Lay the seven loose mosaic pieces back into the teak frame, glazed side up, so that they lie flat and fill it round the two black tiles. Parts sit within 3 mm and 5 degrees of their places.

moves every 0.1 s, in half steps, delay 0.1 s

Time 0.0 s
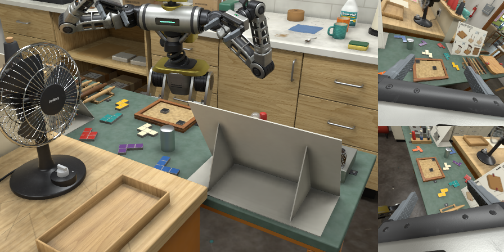C528 R421607685540554426434461436110e349624751 L521610644421533448441484579110e579661689

hold
B505500500
B519500500
B534500500
B543500500
B541500500
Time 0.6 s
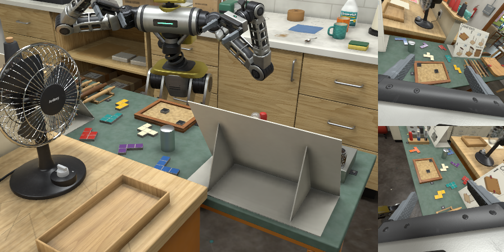C528 R418607676540554426434461436110e347624744 L519610634421532448441484579110e577661683

B529500500
hold
hold
hold
hold
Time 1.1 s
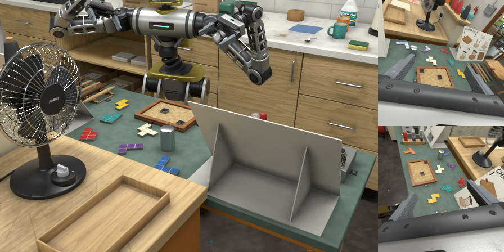C528 R415607667540554426434461436110e344624732 L516610625421532448441484579110e574661671

hold
hold
L496502502500502500463
L470520503501508497500
L442540508503516492500
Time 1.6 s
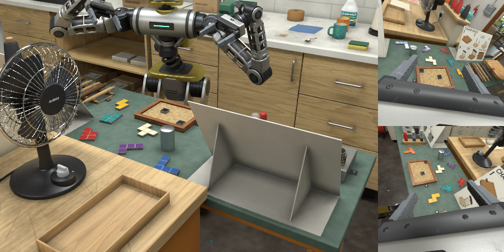C528 R415607667540554426434461436110e344624732 L515610625421533449442484580083e574661671

L417558511503528488500
L401568515502536486500
L395572517503542483500e475506476
L396574519502546481500e466502463
L396574519499550480500e455502453
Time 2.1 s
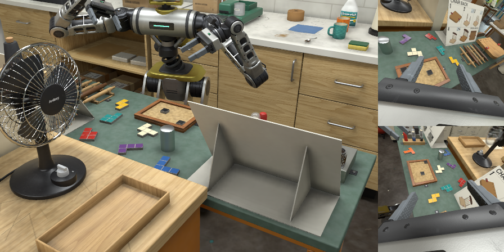C528 R415607667540554426434461436110e344624732 L490627629414545475467488594073e570663668

L398574518497552479500e441502446
L398574518494552478500e427502446
L400574517494552478500e417502449
L400574517492552479500e408500453
L401574517490552480500e404498458
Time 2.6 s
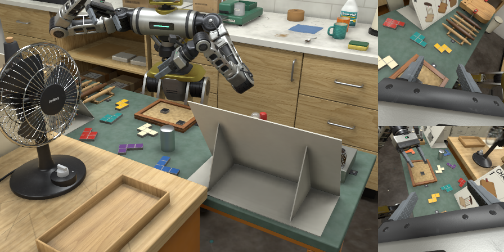C528 R415607667540554426434461436110e344624732 L463647634422561514513493599073e553664655

L402574514487550482500e403494465
L401574512486546485500e402492472
L403572511487540486500e404490480
L410568510489534490500e410490488
L426556507492524493500e428492497
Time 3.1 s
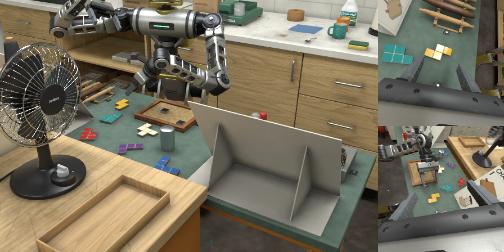C528 R415607667540554426434461436110e344625732 L436667638443574536552499585073e527662646

L446542504494514496500
L471522501
L491506500498502501500
L499500498
hold
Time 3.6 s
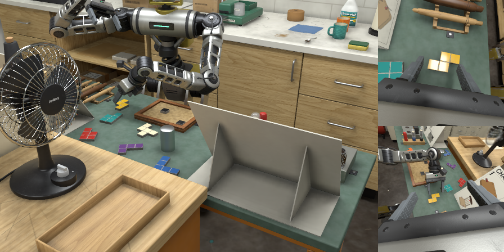C528 R415607667540554426434461436110e344624732 L427675639449577539560500580073e515661646

L498502501
L488518508
L480536514
L483538511
L494530505
L498518501500498500500
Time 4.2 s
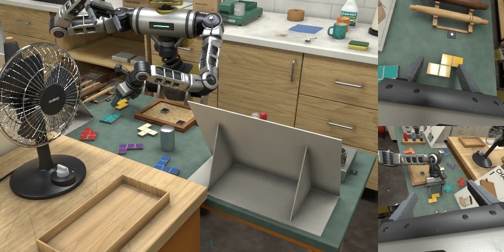C528 R415607667540554426434461436110e344624732 L424681641449577539560500580073e514663648

hold
hold
L500500500500500500460
L502500499500500500460
L502500499500500500460
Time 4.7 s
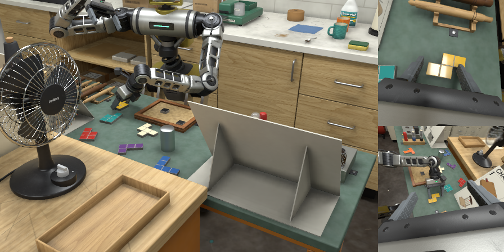C528 R415607667540554426434461436110e344624732 L423683641448577538560500580061e514664648

L500500500500500500490
L500494500500500500490
L500470500500500500490
L500448500
L500458500
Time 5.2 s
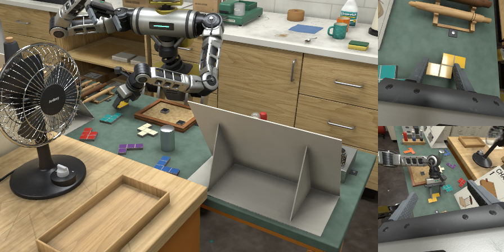C528 R415607666540554426434461436110e344624732 L424680641448577538560500580054e514663648

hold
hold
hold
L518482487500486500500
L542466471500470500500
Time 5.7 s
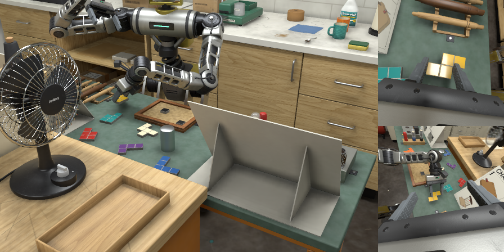C528 R415607667540554426434461436110e344624732 L424675641448577538560500580054e513661646

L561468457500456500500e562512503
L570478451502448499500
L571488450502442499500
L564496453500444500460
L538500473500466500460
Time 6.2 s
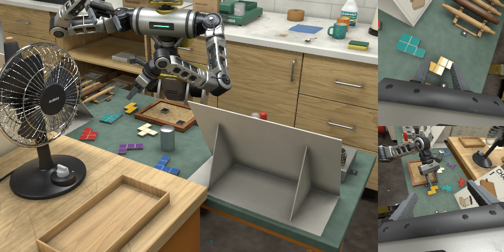C528 R415607667540554426434461436110e344624732 L439668630437577514522500598044e530663648

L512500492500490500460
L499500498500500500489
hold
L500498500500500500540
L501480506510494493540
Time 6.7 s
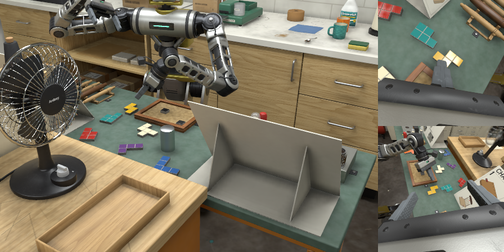C528 R415607667540554426434461436110e344624732 L444668626436576505507500600000e535664649

L502458513521484483540
L499448521526472476533
L492450529526462472500e460442459
L484462532519452471500e473428458
L482476531509446473500e477424462
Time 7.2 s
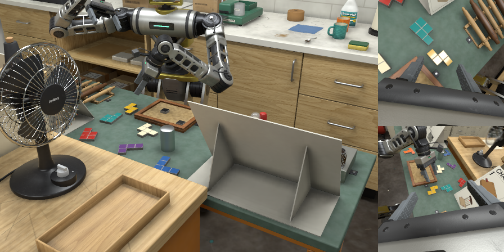C528 R415607666540554426434461436110e344624732 L444658630447585507487483598073e528656642

L479492530500444478500e473434471
L477506527491442482500e471438476
L478524519481442489500e470448484
L482536513473444495500e465466492
L487552502469450504500e475486499
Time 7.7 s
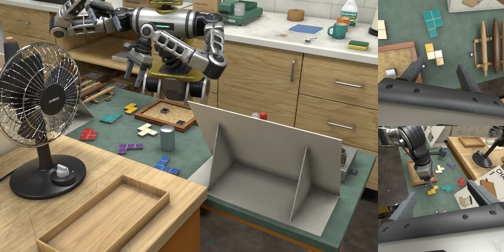C528 R415607667540554426434461436110e344624732 L438658638466592481437493577073e520638635

L494562492464458513500e488508503
L502560486469472519500
L507552483479484521500
L508532485487492515500
L504512494
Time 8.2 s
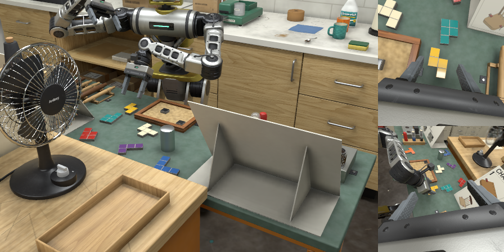C528 R415607667540554426434461436110e344624732 L437673635468579447415501552073e520641636

hold
hold
L493520490
L487540482
L490544485
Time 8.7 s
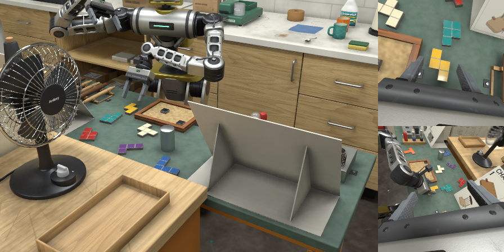C528 R415607667540554426434461436110e344624732 L437676634467577445414500552073e521643636

L497532495
L500516500
L500506500
hold
L500500500500500500460
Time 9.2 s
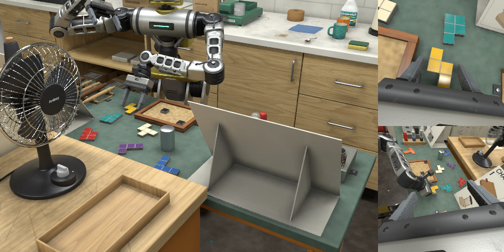C528 R415607667540554426434461436110e344624732 L436683632467577445414500552073e521646637

L500500500500500500460
L500500500500500500460
L500500500500500500490
L500496500500500500490
L500472500500500500490
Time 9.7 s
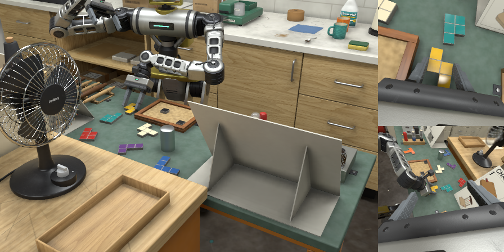C528 R415607667540554426434461436110e344624732 L436683632467577445414500552054e521646637

L500448500
L500458500
hold
L500498500
hold
L504496498500498500500
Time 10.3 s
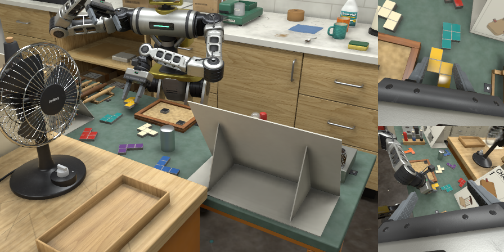C528 R415607666540554426434461436110e344624732 L436675632467577445414500552054e521643636

L520482486500484500500e502484495
L539468470500466500500e502456486
L553468459500450500500e502434481
L564478453500442500500e506432484
L569488453500438500500e506434488
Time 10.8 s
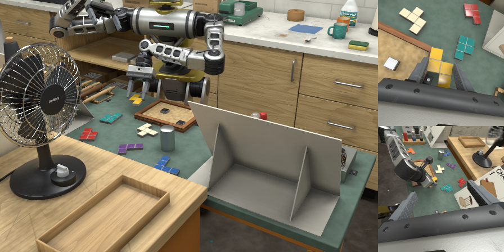C528 R415607667540554426434461436110e344625732 L445670625483577438403500526054e521635634

L568494456502438499500e503436492
L565496460502438499500e496438495
Re500500500 L561496461500438500500e495440498
L562498463499438498500e494440501
L562498463499438498500e495446503
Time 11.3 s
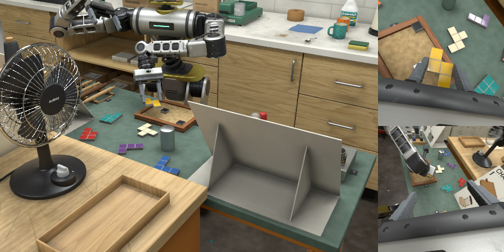C528 R415607666540554426434461436110e344624732 L462668614520577439405500469054e522618632

L564500462500436500500e495450504
L566502462500438500500e498454505
L568510461500442500500e498464505
L563520461500448500500e505490502
L548528470500466500500e510514497
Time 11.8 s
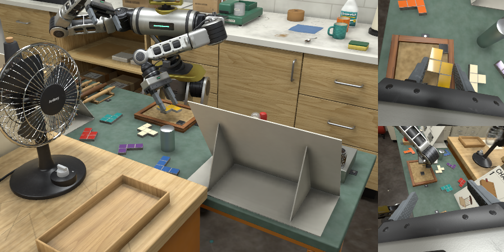C528 R415607667540554426434461436110e344624732 L480670603550577460437500422054e521605633

L529532482500484500500e507518497
L514522491
hold
hold
hold
L498504501
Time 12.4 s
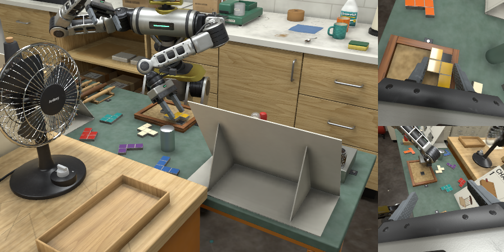C528 R415607667540554426434461436110e344624732 L486675600554577466447500415054e522608632

L499510503
L499516503
L500518500
L499514498
L500508500500498500510
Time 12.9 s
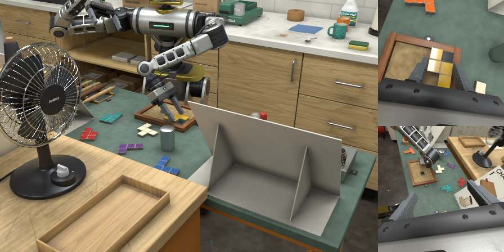C528 R415607667540554426434461436110e344624732 L486678600554577466447500416054e522609632

L500502500500498500508
hold
hold
hold
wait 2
L494478501500506500500
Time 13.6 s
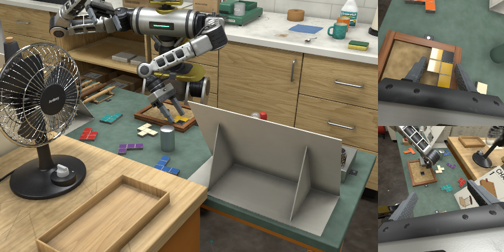C528 R415607667540554426434461436110e344624732 L486679600555577466447500415062e521610632

L481454502500514500500
L454446507500530500500
L426454513500546500511
L409472515500556500500
L408488516500560500500
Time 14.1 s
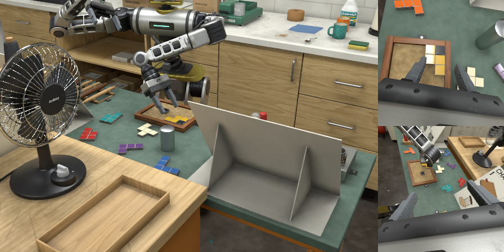C528 R415607667540554426434461436110e344624732 L476669601546577455430500428062e519604633

L410498517500560500500
L412502516500560500500
L412504516500560500500e478492506
L413502518501560502500e478492506
L412502520501560502500
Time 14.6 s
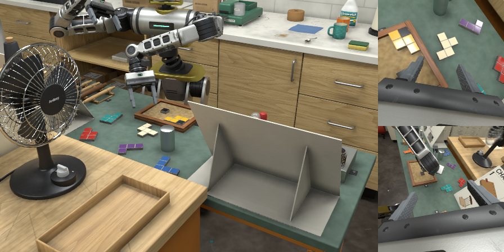C528 R415607667540554426434461436110e344624732 L452668606516577438403501476073e511602635

L408504522501560502500
L403512525500560500500
L403516525498554501500
L421524520501540502500
L445528515501524502500
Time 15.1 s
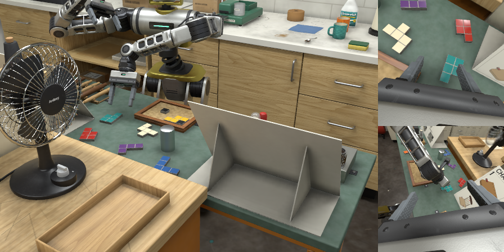C528 R415607667540554426434461436110e344624732 L427670612481577439405501530073e505604636

L470520508501512502500e482508504
L490508503e495498503
hold
hold
L495520489
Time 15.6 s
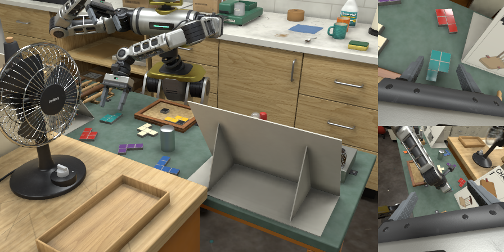C528 R415607667540554426434461436110e344625732 L419674614473577442409500542073e501606636

L491538482
L495542485
L499532494
L499518498
hold
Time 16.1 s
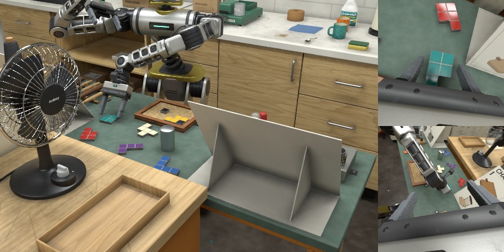C528 R415607667540554426434461436110e344624732 L418682611473577442409500541073e499612636

hold
L501500502500500500460
L501500502500500500460
L500500500500500500460
L502500499500500500490
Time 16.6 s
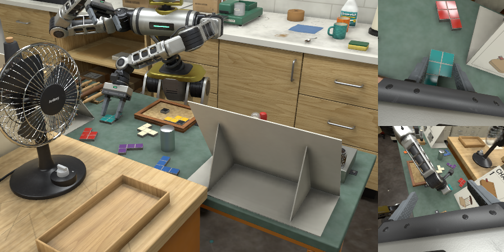C528 R415607667540554426434461436110e344624732 L418683611473577442409500541054e499612636

L500494500500500500490
L500470500500500500490
L499448498
L501458497
hold
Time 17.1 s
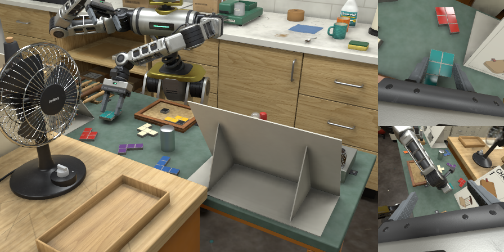C528 R415607667540554426434461436110e344624732 L418677611473577442409499541054e500609636

hold
hold
L525482501
L555466503499502498500e551464491
L582466500500504500500e579460489
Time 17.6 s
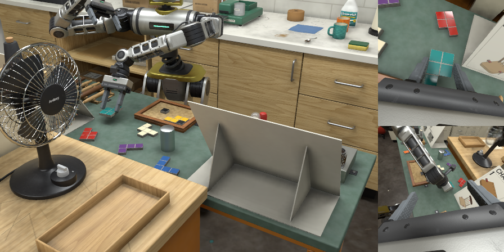C528 R415607666540554426434461436110e344624732 L420674611473577442409500541054e502607636

L596478500500504500500
L604488499500506500500
L606494500500506500500
L606498500500506500500e612490510
L606498500499506498500e610492520
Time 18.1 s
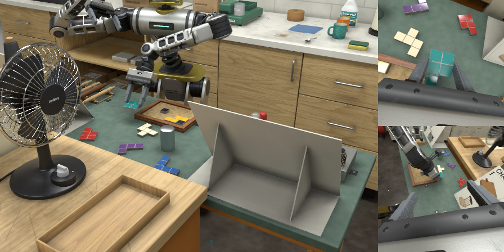C528 R415607666540554426434461436110e344624732 L445668611470576443411500546054e528600634

L606498500501506497500e614498529
L607500501502506499500e619504540
L605502500500506500500e617510550
L603506501500506500500
L598514501e605542565
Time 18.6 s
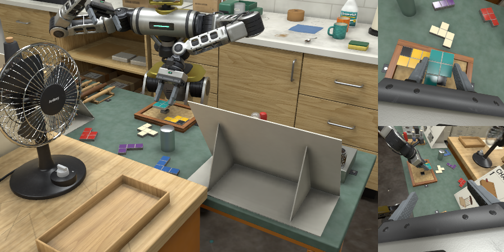C528 R415607667540554426434461436110e344624732 L474668611467577445414500551054e560601643

L589524501500502500500e592556567
L566532499500502500500e563548552
Re501502497 L539530499e534532533
L518518500499500498500
L506508499
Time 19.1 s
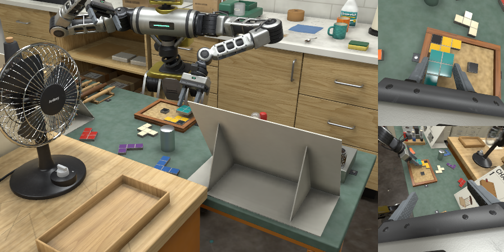C528 R415607667540554426434461436110e344624732 L494674612465576446415500553054e580612658

L502500499
hold
hold
L500504500
L502508499
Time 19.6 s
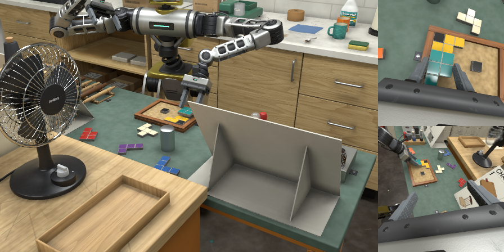C528 R415607667540554426434461436110e344624732 L495675612466577446415500553054e581612658

L502514499
L502518499
L500514500
L500508500500500500510
L500504500500500500508
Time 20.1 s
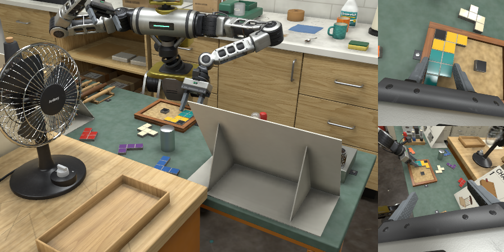C528 R415607666540554426434461436110e344624732 L495679611466577446415500553054e580614658

hold
hold
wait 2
L497480499
L490458494
L470448479500502500500
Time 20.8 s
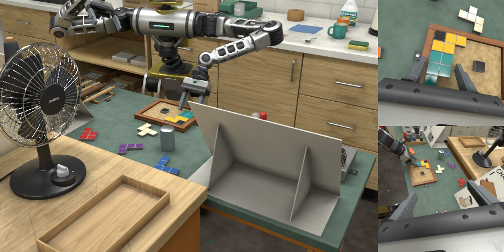C528 R415607666540554426434461436110e344624732 L495676611466577446415500553062e580613658

L448454465500506500539e459466462
L431470453498508501500e440464449
L424486448498506501500e431478445
L420496445498506501500e425488445
L418504446501508502500e421492452
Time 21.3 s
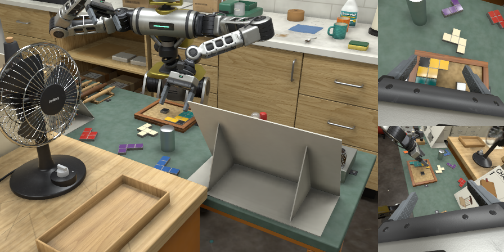C528 R415607667540554426434461436110e344625732 L479668600463576447418500557101e568606648

L421510447499508503500
L427518451498506501500
L444526463498504501500
L464530475
L483520488
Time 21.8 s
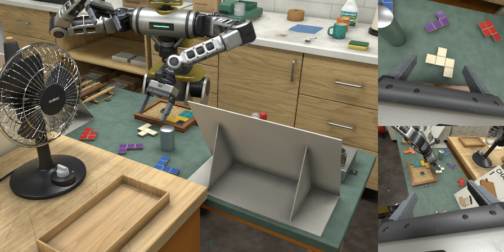C528 R415607667540554426434461436110e344625732 L460672588460576449421500562101e549607637

hold
hold
L502502499
L501506497
L492520488
L484536481
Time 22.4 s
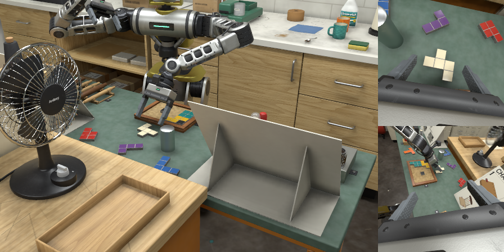C528 R415607667540554426434461436110e344625732 L459674587459575448421500562101e546609636

L489540486e476516492
L497532493
L499518498
hold
hold
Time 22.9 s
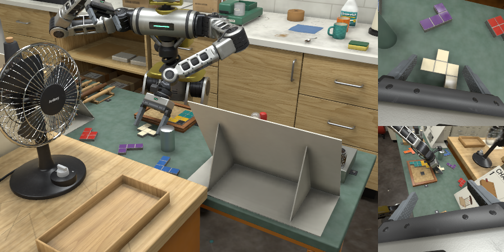C528 R415607667540554426434461436110e344625732 L457683584460576449421500562101e542613634

L500498500500500500460
L502498499500500500460
L502500499500500500460
L500500500500500500490
L498494501500500500490
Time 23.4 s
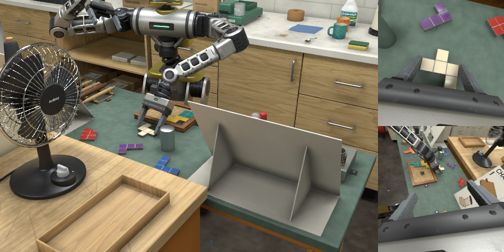C528 R415607667540554426434461436110e344625732 L457683584459576448421500562082e542613634

L498470501500500500490
L500448500
L502458499
hold
L500500500
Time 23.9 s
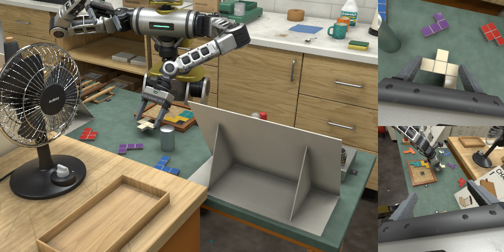C528 R415607667540554426434461436110e344625732 L457675584459575448421500562082e543609635

hold
L501498502500498500500
L504488505500484500500
L510476506500468500500
L516472515500454500500e481482498
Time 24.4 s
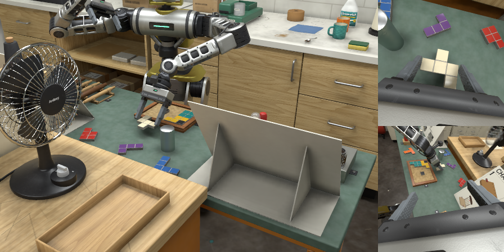C528 R415607666540554426434461436110e344625732 L458673584464576446417500555082e543609635

L519476522500446500500e471480496
L522484527499442498500e462486494
L525490528499442498500e462492494
L525494528500440500500e453496494
L523496529500440500500e451498495
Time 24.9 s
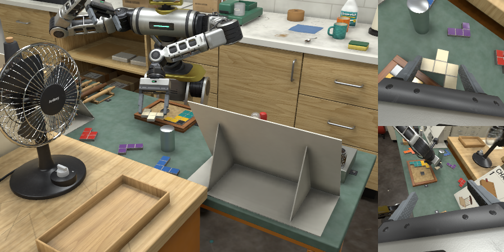C528 R415607667540554426434461436110e344625732 L463669591495575434400500507082e536605634

L523498529500440500500e449502496
L524500531500440500500e452506497
L525500533502442499500e453504498
L524500535502442499500e462510499
L523504538500440500500e464512500
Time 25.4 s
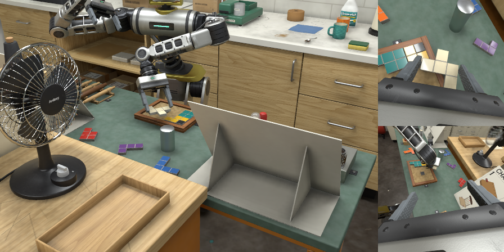C528 R415607667540554426434461436110e344625732 L470668599530576442411500454082e523606633

L523508538500442500500e460494504
L522512536500446500500e457480507
L519518535500452500500e464478508
L513526527500468500500e474490506
L508530516500486500500e487502502
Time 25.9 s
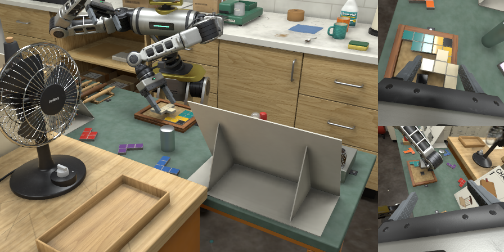C528 R415607667540554426434461436110e344625732 L475672609554575463444500417082e513604634

L504520509500496500500
L502508504
hold
hold
L498502501
L498508501
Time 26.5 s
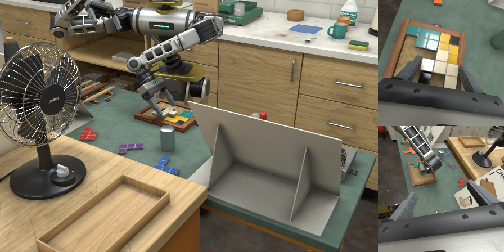C528 R415607667540554426434461436110e344624732 L476675610556575465447500415082e511604634

L498514501
L500518500
L500514500
L500508500500500500510
L500504500500500500508
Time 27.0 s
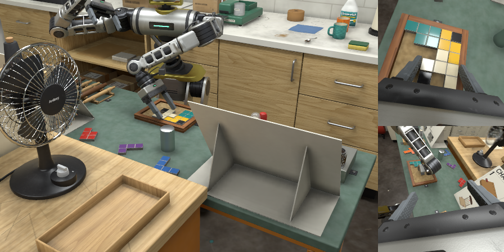C528 R415607666540554426434461436110e344624732 L476679610556575465447500415082e510607634

hold
hold
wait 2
L497474495502504499500
L489450483502512499500
L472444447500528500500
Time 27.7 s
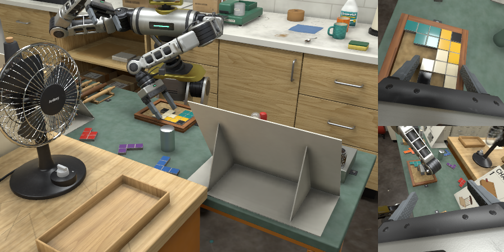C528 R415607666540554426434461436110e344625732 L476677610555575465446500416090e511606634

L454456414500544500511
L443476396500554500500
L438492390497560499500
L437502388497564499500
L436504391498566501500
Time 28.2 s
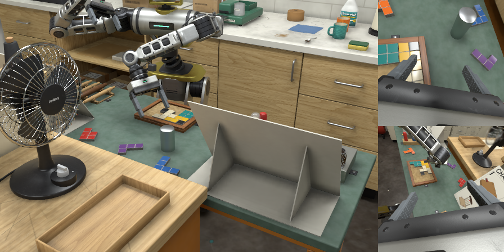C528 R415607667540554426434461436110e344624732 L464668588538575446417501444101e509602635

L436510391498562501500
L439516396498554501500
L450526420498540501500
L467532445496524502500
L482522473
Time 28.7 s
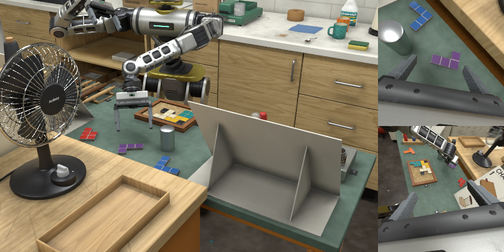C528 R415607666540554426434461436110e344624732 L448671561507575434400501490101e503612635

L493510490498504501500
L499502498
hold
L499504498
L498522487
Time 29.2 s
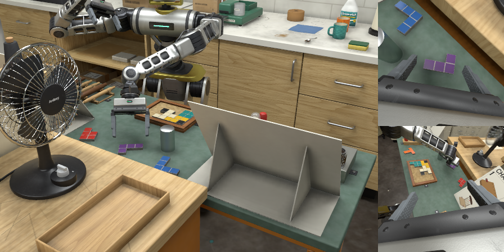C528 R415607667540554426434461436110e344624732 L446674558503574433400500495101e501615635

L498538479
L500542482
L500532491
L499518498500498500500
hold
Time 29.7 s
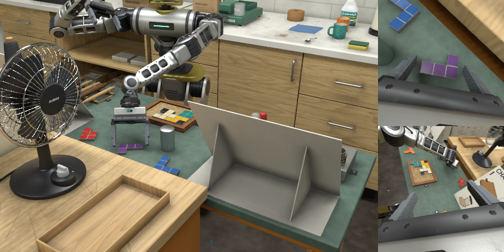C528 R415607667540554426434461436110e344624732 L446682554503574433400500495101e496622637

hold
L500500500500500500460
L502500499500500500460
L500500500500500500460
L500500500500500500490
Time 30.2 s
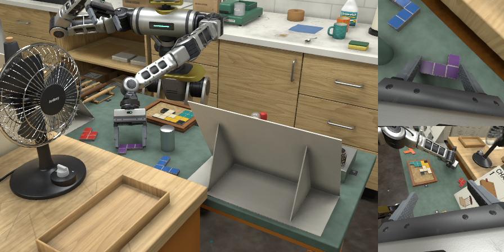C528 R415607667540554426434461436110e344624732 L446683554504574433400500494082e495623638

L500494500500500500490
L500470500500500500490
L500448500
L500460500
L500486500
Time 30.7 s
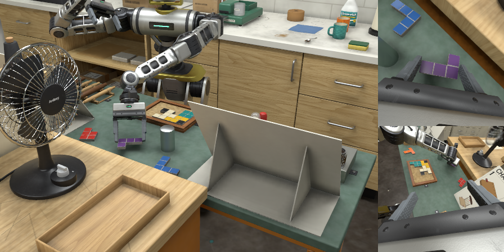C528 R415607667540554426434461436110e344624732 L446676554504574433400500494082e497620637

hold
hold
L510480522500506500500
L520464546500512500500e576436479
L530466566500516500500e590430483
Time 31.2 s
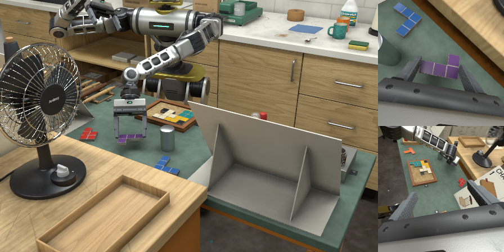C528 R415607666540554426434461436110e344625732 L447673557502574433400500497082e500616636

L532480580501518502500e591440491
L536488587503522501500
L539494594502526499500
L539498599502526499500
L539500599500528500500e582474514
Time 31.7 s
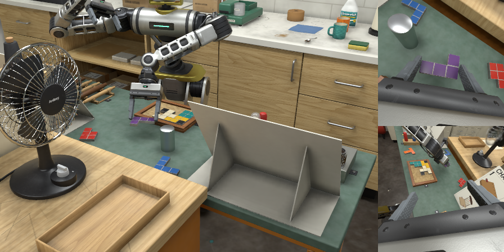C528 R415607667540554426434461436110e344625732 L456668580488574434402500517082e525601634

L538498597500528500500e575478517
L539500599502528499500e574486520
L539502599502528499500e572494521
L539504599500528500500e569500522
L537512595500524500500e559508520
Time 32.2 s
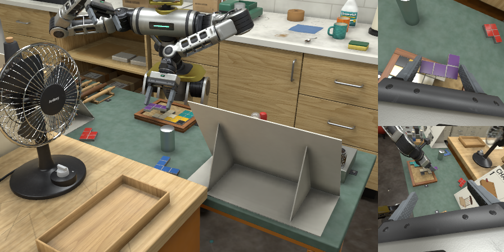C528 R415607666540554426434461436110e344625732 L467668606472574439409500542082e546597638

L534524588502520499500e556534515
L526530567502512499500e541546507
L519532544500506500500e521538501
L509524522
hold
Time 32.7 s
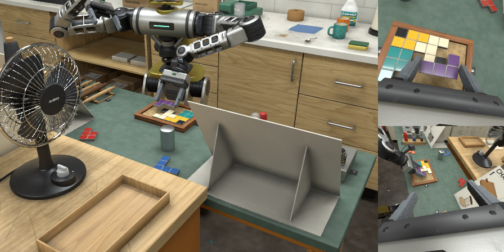C528 R415607666540554426434461436110e344624732 L474674624464574443415500553082e558604641

L501502502
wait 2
L502502499
L504506498
L504514500
L502518499
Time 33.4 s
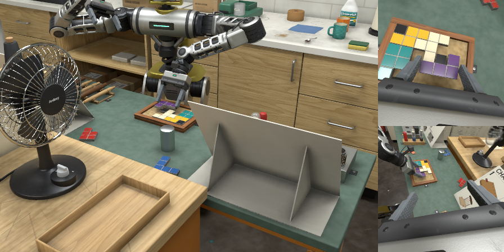C528 R415607667540554426434461436110e344624732 L474676624465574443415500553082e558606641

L500514500e504522498
L500510500500500500510e504524500
L500506500500500500508e504514500
Le504506500
L500500500
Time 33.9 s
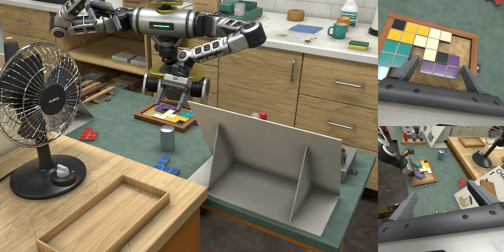C528 R415607667540554426434461436110e344624732 L475679624464574443415500553090e559610641

hold
hold
L505478497500494500500
L514456493500486500500
L533450482502470499500
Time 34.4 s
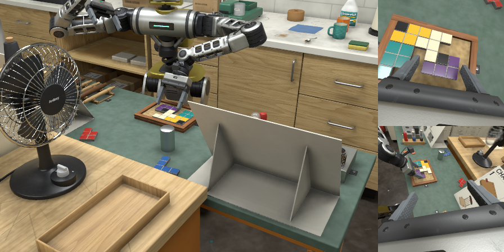C528 R415607666540554426434461436110e344624732 L475676624466574442414500550090e560610641

L552456470502456499511e510472511
L562470463502446499500e505480506
L567486463502442499500e496490502
L566496466502440499500
L565498469502440499500
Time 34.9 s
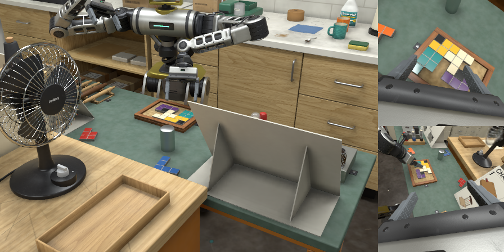C528 R415607667540554426434461436110e344624732 L490668615494576435400500508101e562604644

L561500470502442499500
L559502471502442499500
L560502473500442500500e491500495
L561502475500442500500e489498496
L559502476502442499500
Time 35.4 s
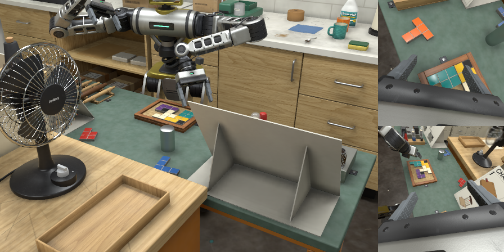C528 R415607667540554426434461436110e344624732 L507668608529576442411500455101e560605643

L559502476503442501500
L561504475501442502500
L563506474500442500500
L565510473500444500500
L562516472500448500500
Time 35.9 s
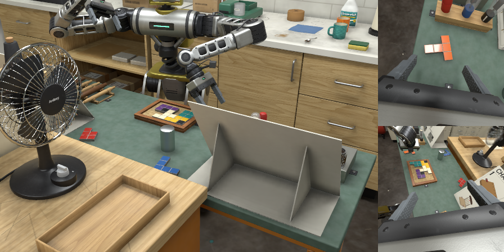C528 R415607667540554426434461436110e344625732 L524669601554577467448500415101e560607642

L555524476500460500500
L540528481500476500500
L522518490500488500500
hold
hold
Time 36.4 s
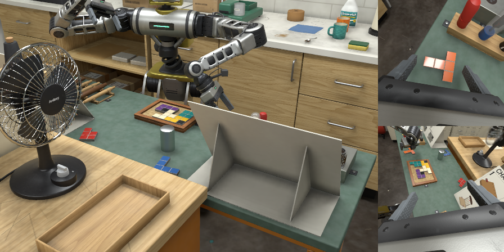C528 R415607666540554426434461436110e344625732 L535674596561578483472500404101e560611642

hold
L512520497
L521538492e505510502
L517542494e503508501
L505532497
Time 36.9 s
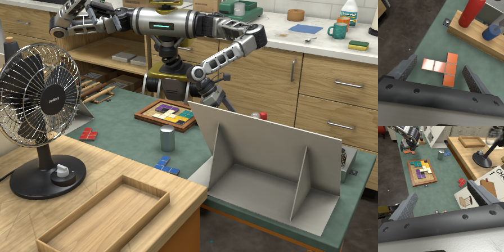C528 R415607666540554426434461436110e344625732 L537679595561578483472500404101e561612642

L500518500
hold
hold
L500500500500500500460
L500500500500500500460
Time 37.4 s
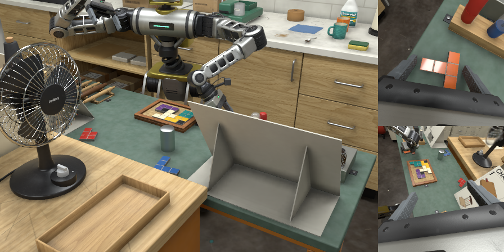C528 R415607667540554426434461436110e344625732 L537683595561578482472500404101e560614641

L500500500500500500460
L500500500500500500490
L500496500500500500490
L500470500500500500490
L500448500
L500460500
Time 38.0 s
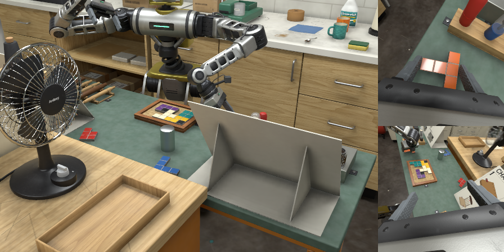C528 R415607666540554426434461436110e344625732 L537679595561578482472500404082e561613642

L500484500
L500498500500500500500
hold
L500500500
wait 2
L493488499500516500500
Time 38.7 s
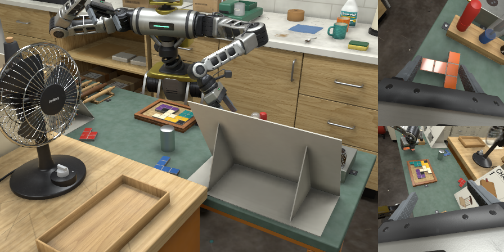C528 R415607666540554426434461436110e344625732 L537675595560578482472500404082e562611643

L485478501500536500500
L478476504500550500500
L471480505500556500500
L465484506500560500500
L465488506500562500500e533492526
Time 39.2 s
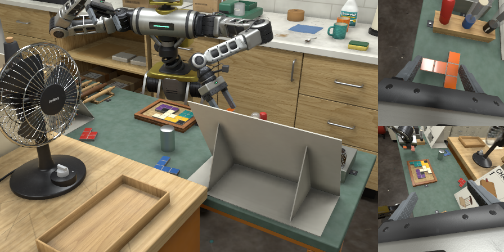C528 R415607666540554426434461436110e344625732 L532670596549578461437500422082e567609646

L466492508500562500500e537494531
L466494508500562500500e538502533
L466496508500562500500e542508537
L467496509501562502500e536508538
L466498512501562502500
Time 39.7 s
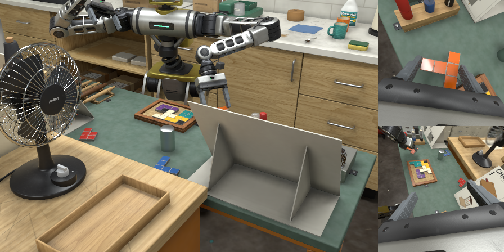C528 R415607667540554426434461436110e344625732 L523669598519578440405500470082e577609654

L466498512500562500500
L466498512500562500500
L466496512498562501500
L467498514498562501500
L468498516500562500500
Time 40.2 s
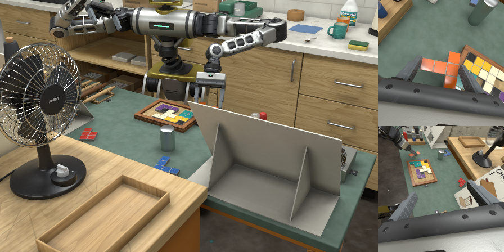C528 R415607667540554426434461436110e344625732 L513668601483578439404500528082e586612665

L469498515500562500500
L470498517500564500500
L471500518500564500500
L469500519500562500500
L470500521500562500500e489486487
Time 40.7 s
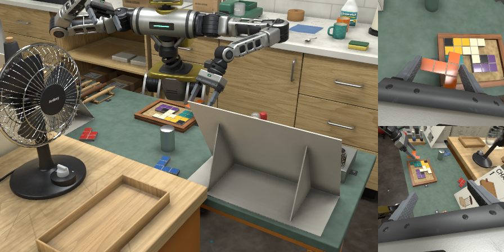C528 R415607667540554426434461436110e344625732 L505668606452578459435500576082e589615670

L469500524500564500500e488488479
L471500523500564500500e482492473
L472504525500564500500e476494465
L471502523500564500500e472494460
L472502525500562500500e465496455
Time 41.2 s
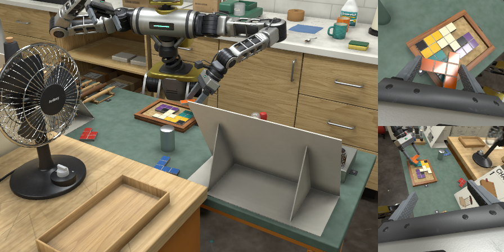C528 R415607666540554426434461436110e344625732 L497668612438578492488500599082e585612664

L471506527500562500500e463498456
L473508526499562503500e458498454
L474512524499560503500
L475516521500552500500
L477524518499534498500
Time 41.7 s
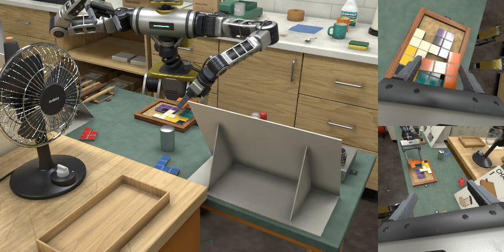C528 R415607667540554426434461436110e344624732 L490671618443577527543500590082e575612652

L482526513500516500500
L492518506500506500500
hold
L500500500
hold
L500500500
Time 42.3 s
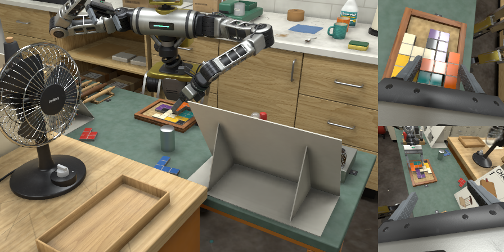C528 R415607667540554426434461436110e344624732 L487675621447578534553500584082e569613647

L499504498
L498508496
L499510498
L500510500
L500508500
L500506500500500500510
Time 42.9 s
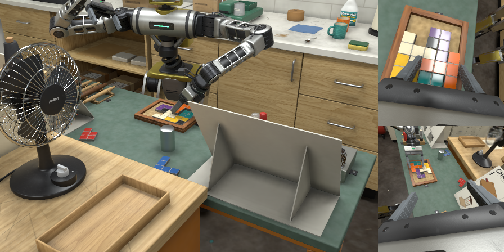C528 R415607667540554426434461436110e344624732 L486677620447578534553500585082e568614647

L500504500500500500508
hold
hold
hold
hold
L500474500
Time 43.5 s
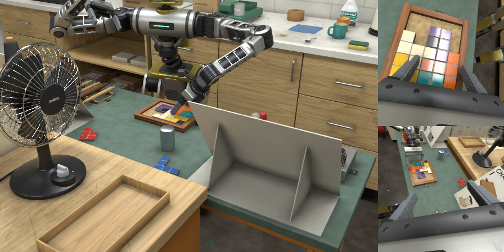C528 R415607667540554426434461436110e344624732 L486678620447578534553500585090e568615646

L500450500
L500446500
L500456500e502480504
L500474500e502482504
Le501492502
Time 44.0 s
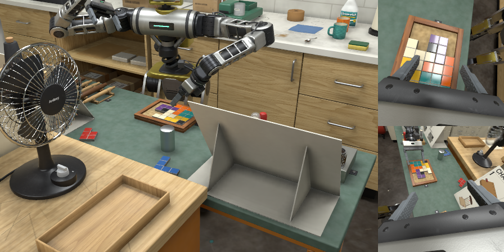C528 R415607667540554426434461436110e344625732 L487668620447578534553500585090e569611648

hold
hold
B503500495
B511500482
L497500499 B521499464
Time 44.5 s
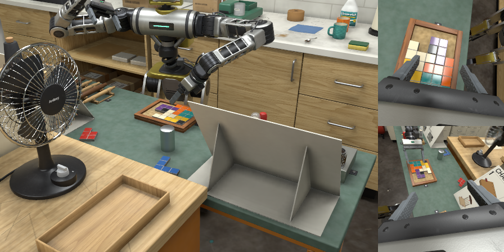C528 R414607667539554425433461437110e344625732 L485667619447578534554500584090e569610647

R496502497 B530499449
B534498441
B534498442
B529499450
L500500500 B520499465
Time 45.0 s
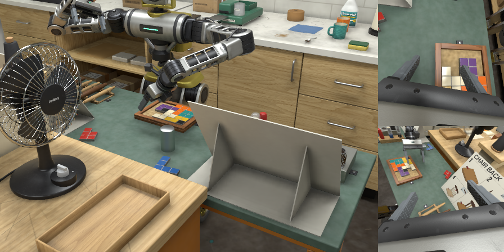C528 R395607664524554419422461451110e340625742 L456667604455578544570499572090e546610617

B509500484
L504498503
hold
R502500499 L502500499
hold
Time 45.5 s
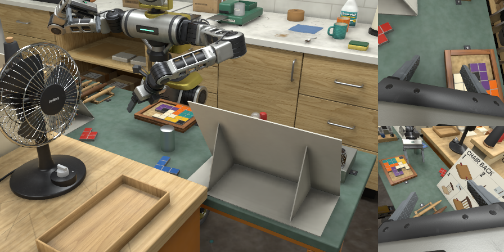C528 R392607665520554418420461455110e339625746 L450667602457578546573500569090e537610608

hold
hold
L515496484494486505511
L529492464486472509500
L542488449482460509500
L545486441478452506500
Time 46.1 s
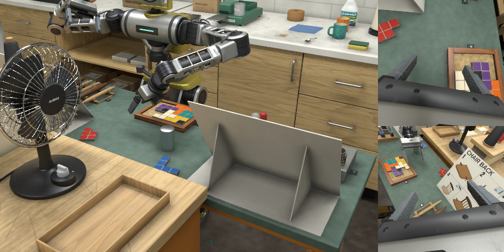C528 R391607664520554418420461455110e339625745 L453666598450578538565505576101e543610611

L539486434476448505500
L531486432477448502500
L522486427479446499500
L515486421481444498500
L506488417486444498500
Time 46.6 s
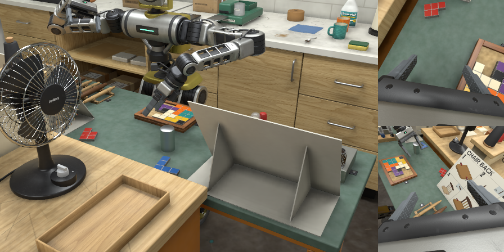C528 R392607664520554418420461455110e339625745 L462662580440580494524525594101e557612621

L502492412488444499500e476478483
L501500411493442499500
L503506414498442501500
L505512418504442505500
L506514421507442505500
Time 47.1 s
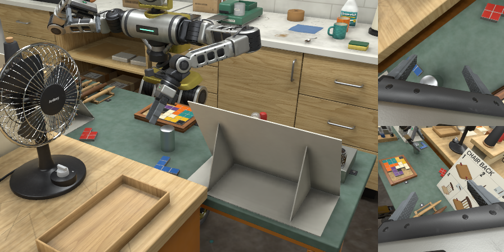C528 R391607664520554418420461455110e339624745 L463661557454578459474532591101e550608616

L515514426510442506500
L526514430513442509500
L536516432516444510500
L539520434519446511500e460498482
L541528438520450513500
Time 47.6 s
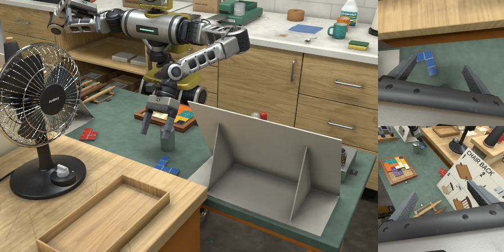C528 R392607664520554418420461455110e339624745 L469665537473581448429520567101e539607610

L542536444519454515500
L539540457516462515500
L532534469511472510500
L516518483505486506500
hold
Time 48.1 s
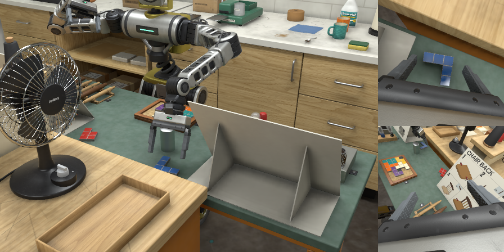C528 R392607664520554418420461455110e339625745 L479674524482587453407501537101e531610606

L502500499
hold
hold
hold
L496522491
L491540482
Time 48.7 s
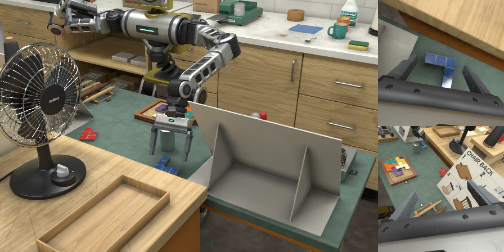C528 R392607664520554418420461455110e339625745 L479675523482587453406500535101e531611606

L490544485
L495532494
L499516498
hold
hold
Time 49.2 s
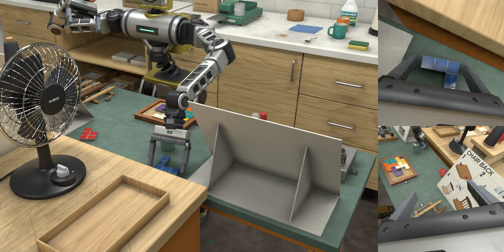C528 R392607664520554418420461455110e339625745 L478683521482587453406500535101e526616604

L500500500500500500460
L500500500500500500460
L500500500500500500460
L501500502500500500490
L500494500500500500490
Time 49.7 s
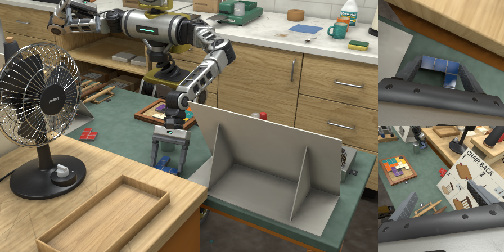C528 R392607664520554418420461455110e339625745 L478683521482587453406500535082e526616604

L500470500500500500490
L500448500
L500458500
hold
hold
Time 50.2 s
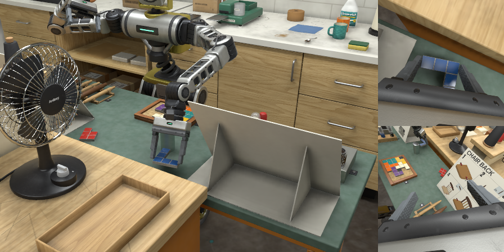C528 R392607664520554418420461455110e339625745 L478675521482587453406500535082e528613605

hold
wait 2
L497466504500506500500
L496430511500512500500
L492404529500524500500e528460513
L484402550500534500500
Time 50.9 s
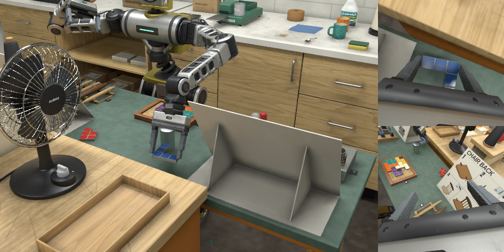C528 R391607664520554418420461455110e339625745 L478668521480587454408500539082e529610605

L474420579500542500500
L469446606502548499500
L470470621502554499500
L472488627503556501500
L476502629503558501500
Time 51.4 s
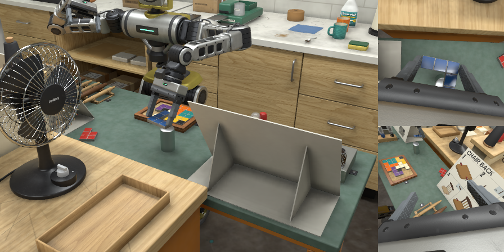C528 R392607664520554418420461455110e339625745 L471650544465587465431501572082e544604612

L479508632503560501500
L484514632503560501500
L487518633500560500500
L489524634500560500500e530510525
L491526633503560501500
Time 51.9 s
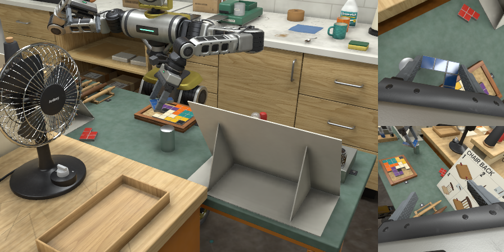C528 R392607664520554418420461455110e339625745 L466652579451587488478501597082e556610620

L492528630503558501500
L494532630502556499500
L493536628502552499500
L494542625502548499500
L496550611503540501500
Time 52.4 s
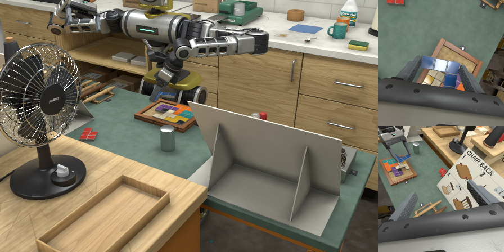C528 R392607664520554418420461455110e339625745 L464660613452587514529501596082e560613624

L498558592503534501500
L498556561502522499500
L500546531502510499500
L501526511500504500500
hold
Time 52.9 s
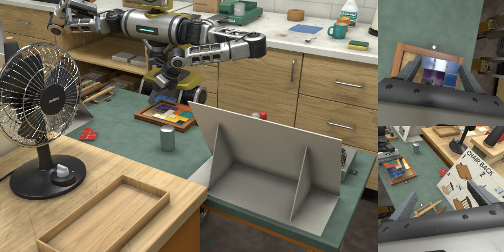C528 R391607664520554418420461455110e339625745 L463674634458587527553500585082e558615622

hold
hold
L503502501
L504508503
L504514503
L503516501
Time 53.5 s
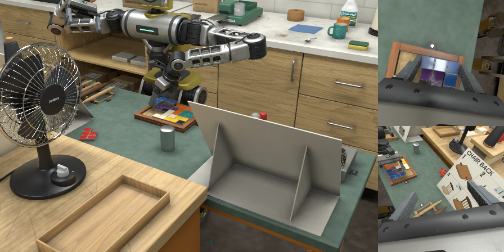C528 R392607664520554418420461455110e339625745 L464676635458587527553500585082e558616622

L500514500
L500508500500502500510
L500504500500502500508
hold
hold
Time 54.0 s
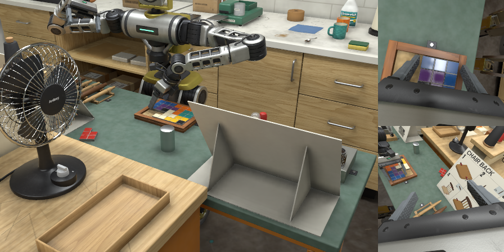C528 R392607664520554418420461455110e339625745 L464679635458587527554500584090e558616621

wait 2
L495476494499494498500
L487454486498486496500e496478495
L466448467497470493500
L446458448497454488483
L437474439496444487500
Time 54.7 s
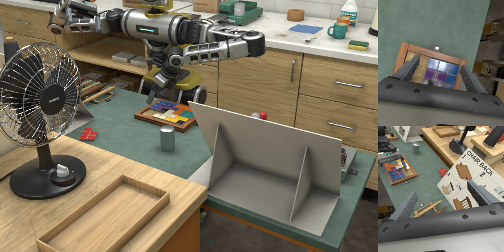C528 R392607664520554418420461455110e339624745 L460671631458588521544500590090e555612619

L437490439496440487500
L443498441498440486500e419464461
L446502444500440487500e416460469
L450504447502440486500e414468475
L451504450502440486500
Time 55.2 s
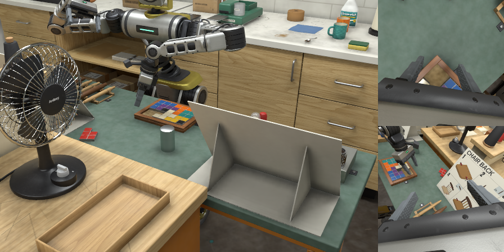C528 R391607664520554418420461455110e339625745 L444668615465594498492499600073e534603608

L452504452505440487500
L453502454505440487500
L453502454507440488500
L451502455508442489500
L451504453510442489500
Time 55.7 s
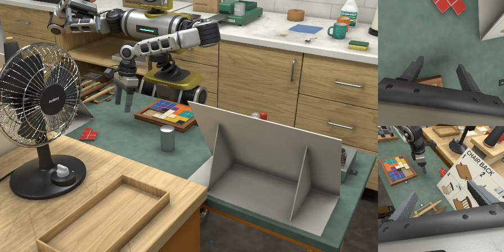C528 R391607664520554418420461455110e339625745 L431669602483598488440499580073e511598604

L449504454511442490500e414502506
L446504453512440492500
L443504450511442495500
L443510450511446495500
L443514450510450497500
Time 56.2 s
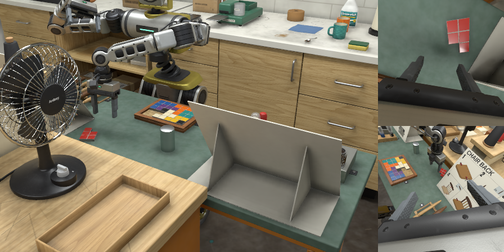C528 R392607664520554418420461455110e339625745 L417670589497600493407500536073e488601606

L447520455508460498500
L455528462506472499500
L473522475503486501500
L490510489
hold
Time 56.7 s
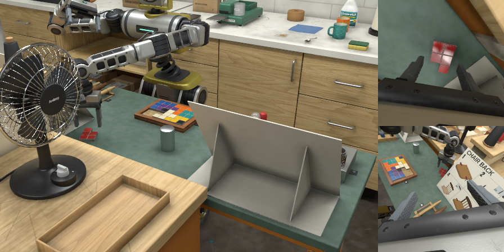C528 R391607664520554418420461455110e339625745 L405676579500600501400500505073e467612613

hold
L500522500
L502540504
L504542503
L502528499
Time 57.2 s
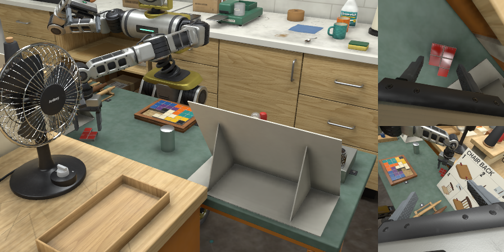C528 R392607664520554418420461455110e339625745 L405680579500600501400500505073e468614613

L500516500
hold
hold
L500500500500500500460
L500500500500500500460
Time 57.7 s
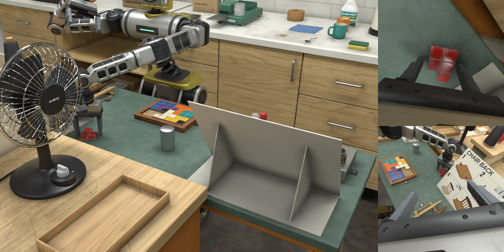C528 R392607664520554418420461455110e339625745 L405684579500600500400500505073e467616613

L500500500500500500460
L500500500500500500490
L500496500500500500490
L500472500500500500490
L500448500
L502458499
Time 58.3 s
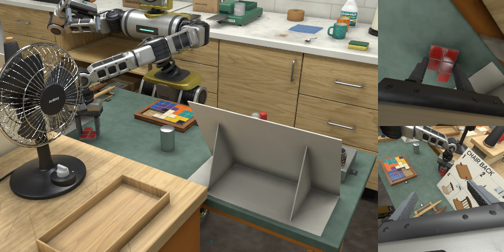C528 R391607664520554418420461455110e339625745 L405682579500600500400500505054e468615613

L500484500
hold
hold
hold
hold
L517482512500518500500
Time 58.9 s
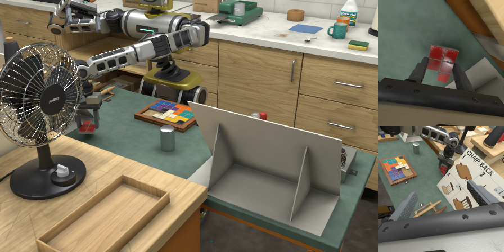C528 R392607664520554418420461455110e339625745 L405676579500600500400500505054e468612613

L536466525500536500500
L551464533500550500500
L559476538500560500500
L559486538500564500500
L558492537502564499500
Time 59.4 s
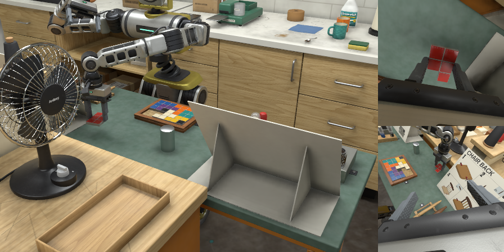C528 R392607664520554418420461455110e339625745 L415671586500600500408500539054e483605607

L555496536502564499500
L554498534502564499500e561486493
L552496535500564500500
L551498536500564500500
L550498534502564499500
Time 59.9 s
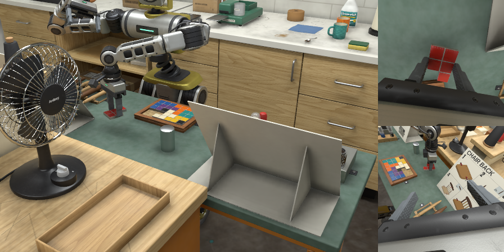C528 R391607664520554418420461455110e339625745 L429669595500600500446500584054e500601604

L551498533502564499500
L552498535500564500500
L552500535500564500500
L556502537501564497500
L559504538501562497500
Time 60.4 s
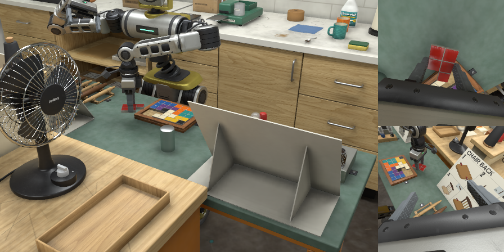C528 R392607664520554418420461455110e339625745 L443669605499600500503500600054e515602604

L561512539500560500500e556504511
L559522540500554500500
L547530533502536499500
L531532523502518499500
L516520510
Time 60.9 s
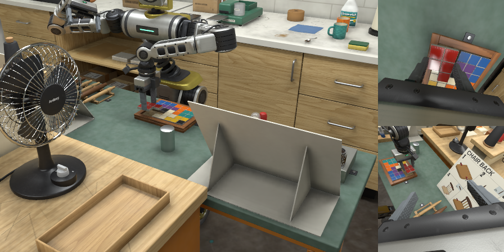C528 R392607664520554418420461455110e339625745 L458674615500600500551500586054e528604606

hold
L500500500
hold
hold
L500504500
L497510499
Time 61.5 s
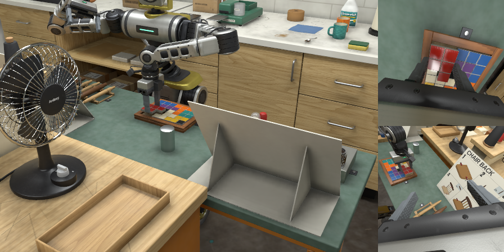C528 R392607664520554418420461455110e339625745 L460676616500600500553500585054e530606606

L497512499
L500510500
L500506500
L500506500500500500510
L500504500500500500508
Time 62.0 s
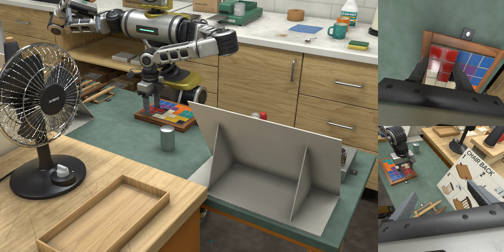C528 R392607664520554418420461455110e339625745 L460679616500600500553500585054e529607606

hold
hold
hold
hold
L499474503501500502500
L495448507503496505500
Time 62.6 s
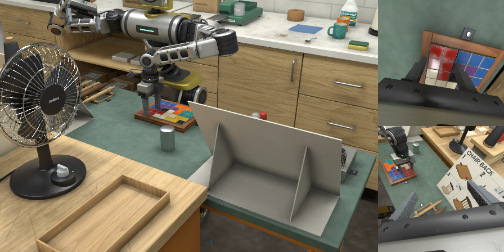C528 R392607664520554418420461455110e339625745 L460679616500600500553500585062e529607606

L485426516508488512500
L477414527511482519518e522472514
L472412534512480525500
L466420536513478527500
L466428536512478525500
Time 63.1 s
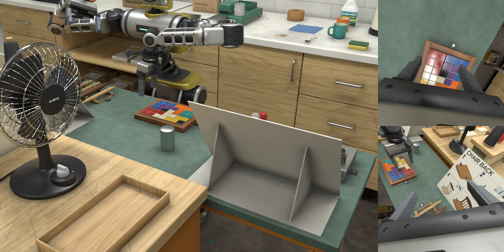C528 R392607664520554418420461455110e339624745 L455658623483598507541501591080e535601609

L466430536510478526500
L468432535509478529500
L466430536509478529500e515484513
L466428536507478528500e511476513
L465426537505478529500e506474513
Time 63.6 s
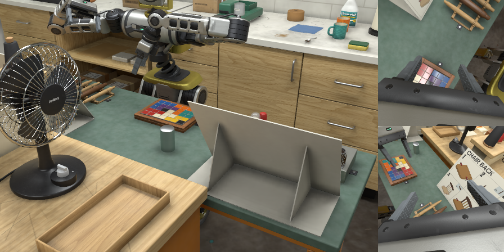C528 R392607664520554418420461455110e339625745 L446638632457590509521500598080e539598612

L463424538505480529500e498472510
L464426540504482527500e492466511
L467442538503484521500e484466508
L474462533502490513500
L485482519501496506500
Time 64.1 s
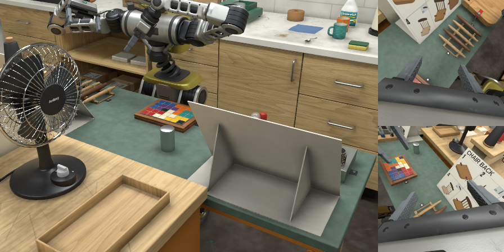C528 R392607664520554418420461455110e339625745 L437621643437578503504500600080e538589615

hold
hold
hold
hold
hold
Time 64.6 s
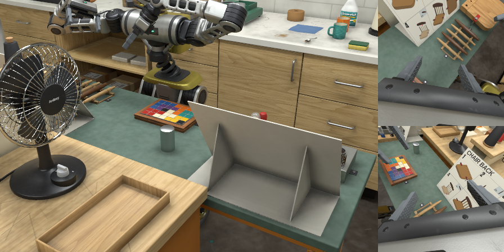C528 R392607664520554418420461455110e339625745 L435619644436577502503499600080e536587615

hold
hold
hold
hold
hold
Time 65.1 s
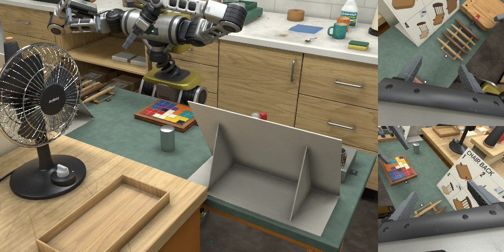C528 R392607664520554418420461455110e339625745 L435619644436577502503499600080e536587615

done
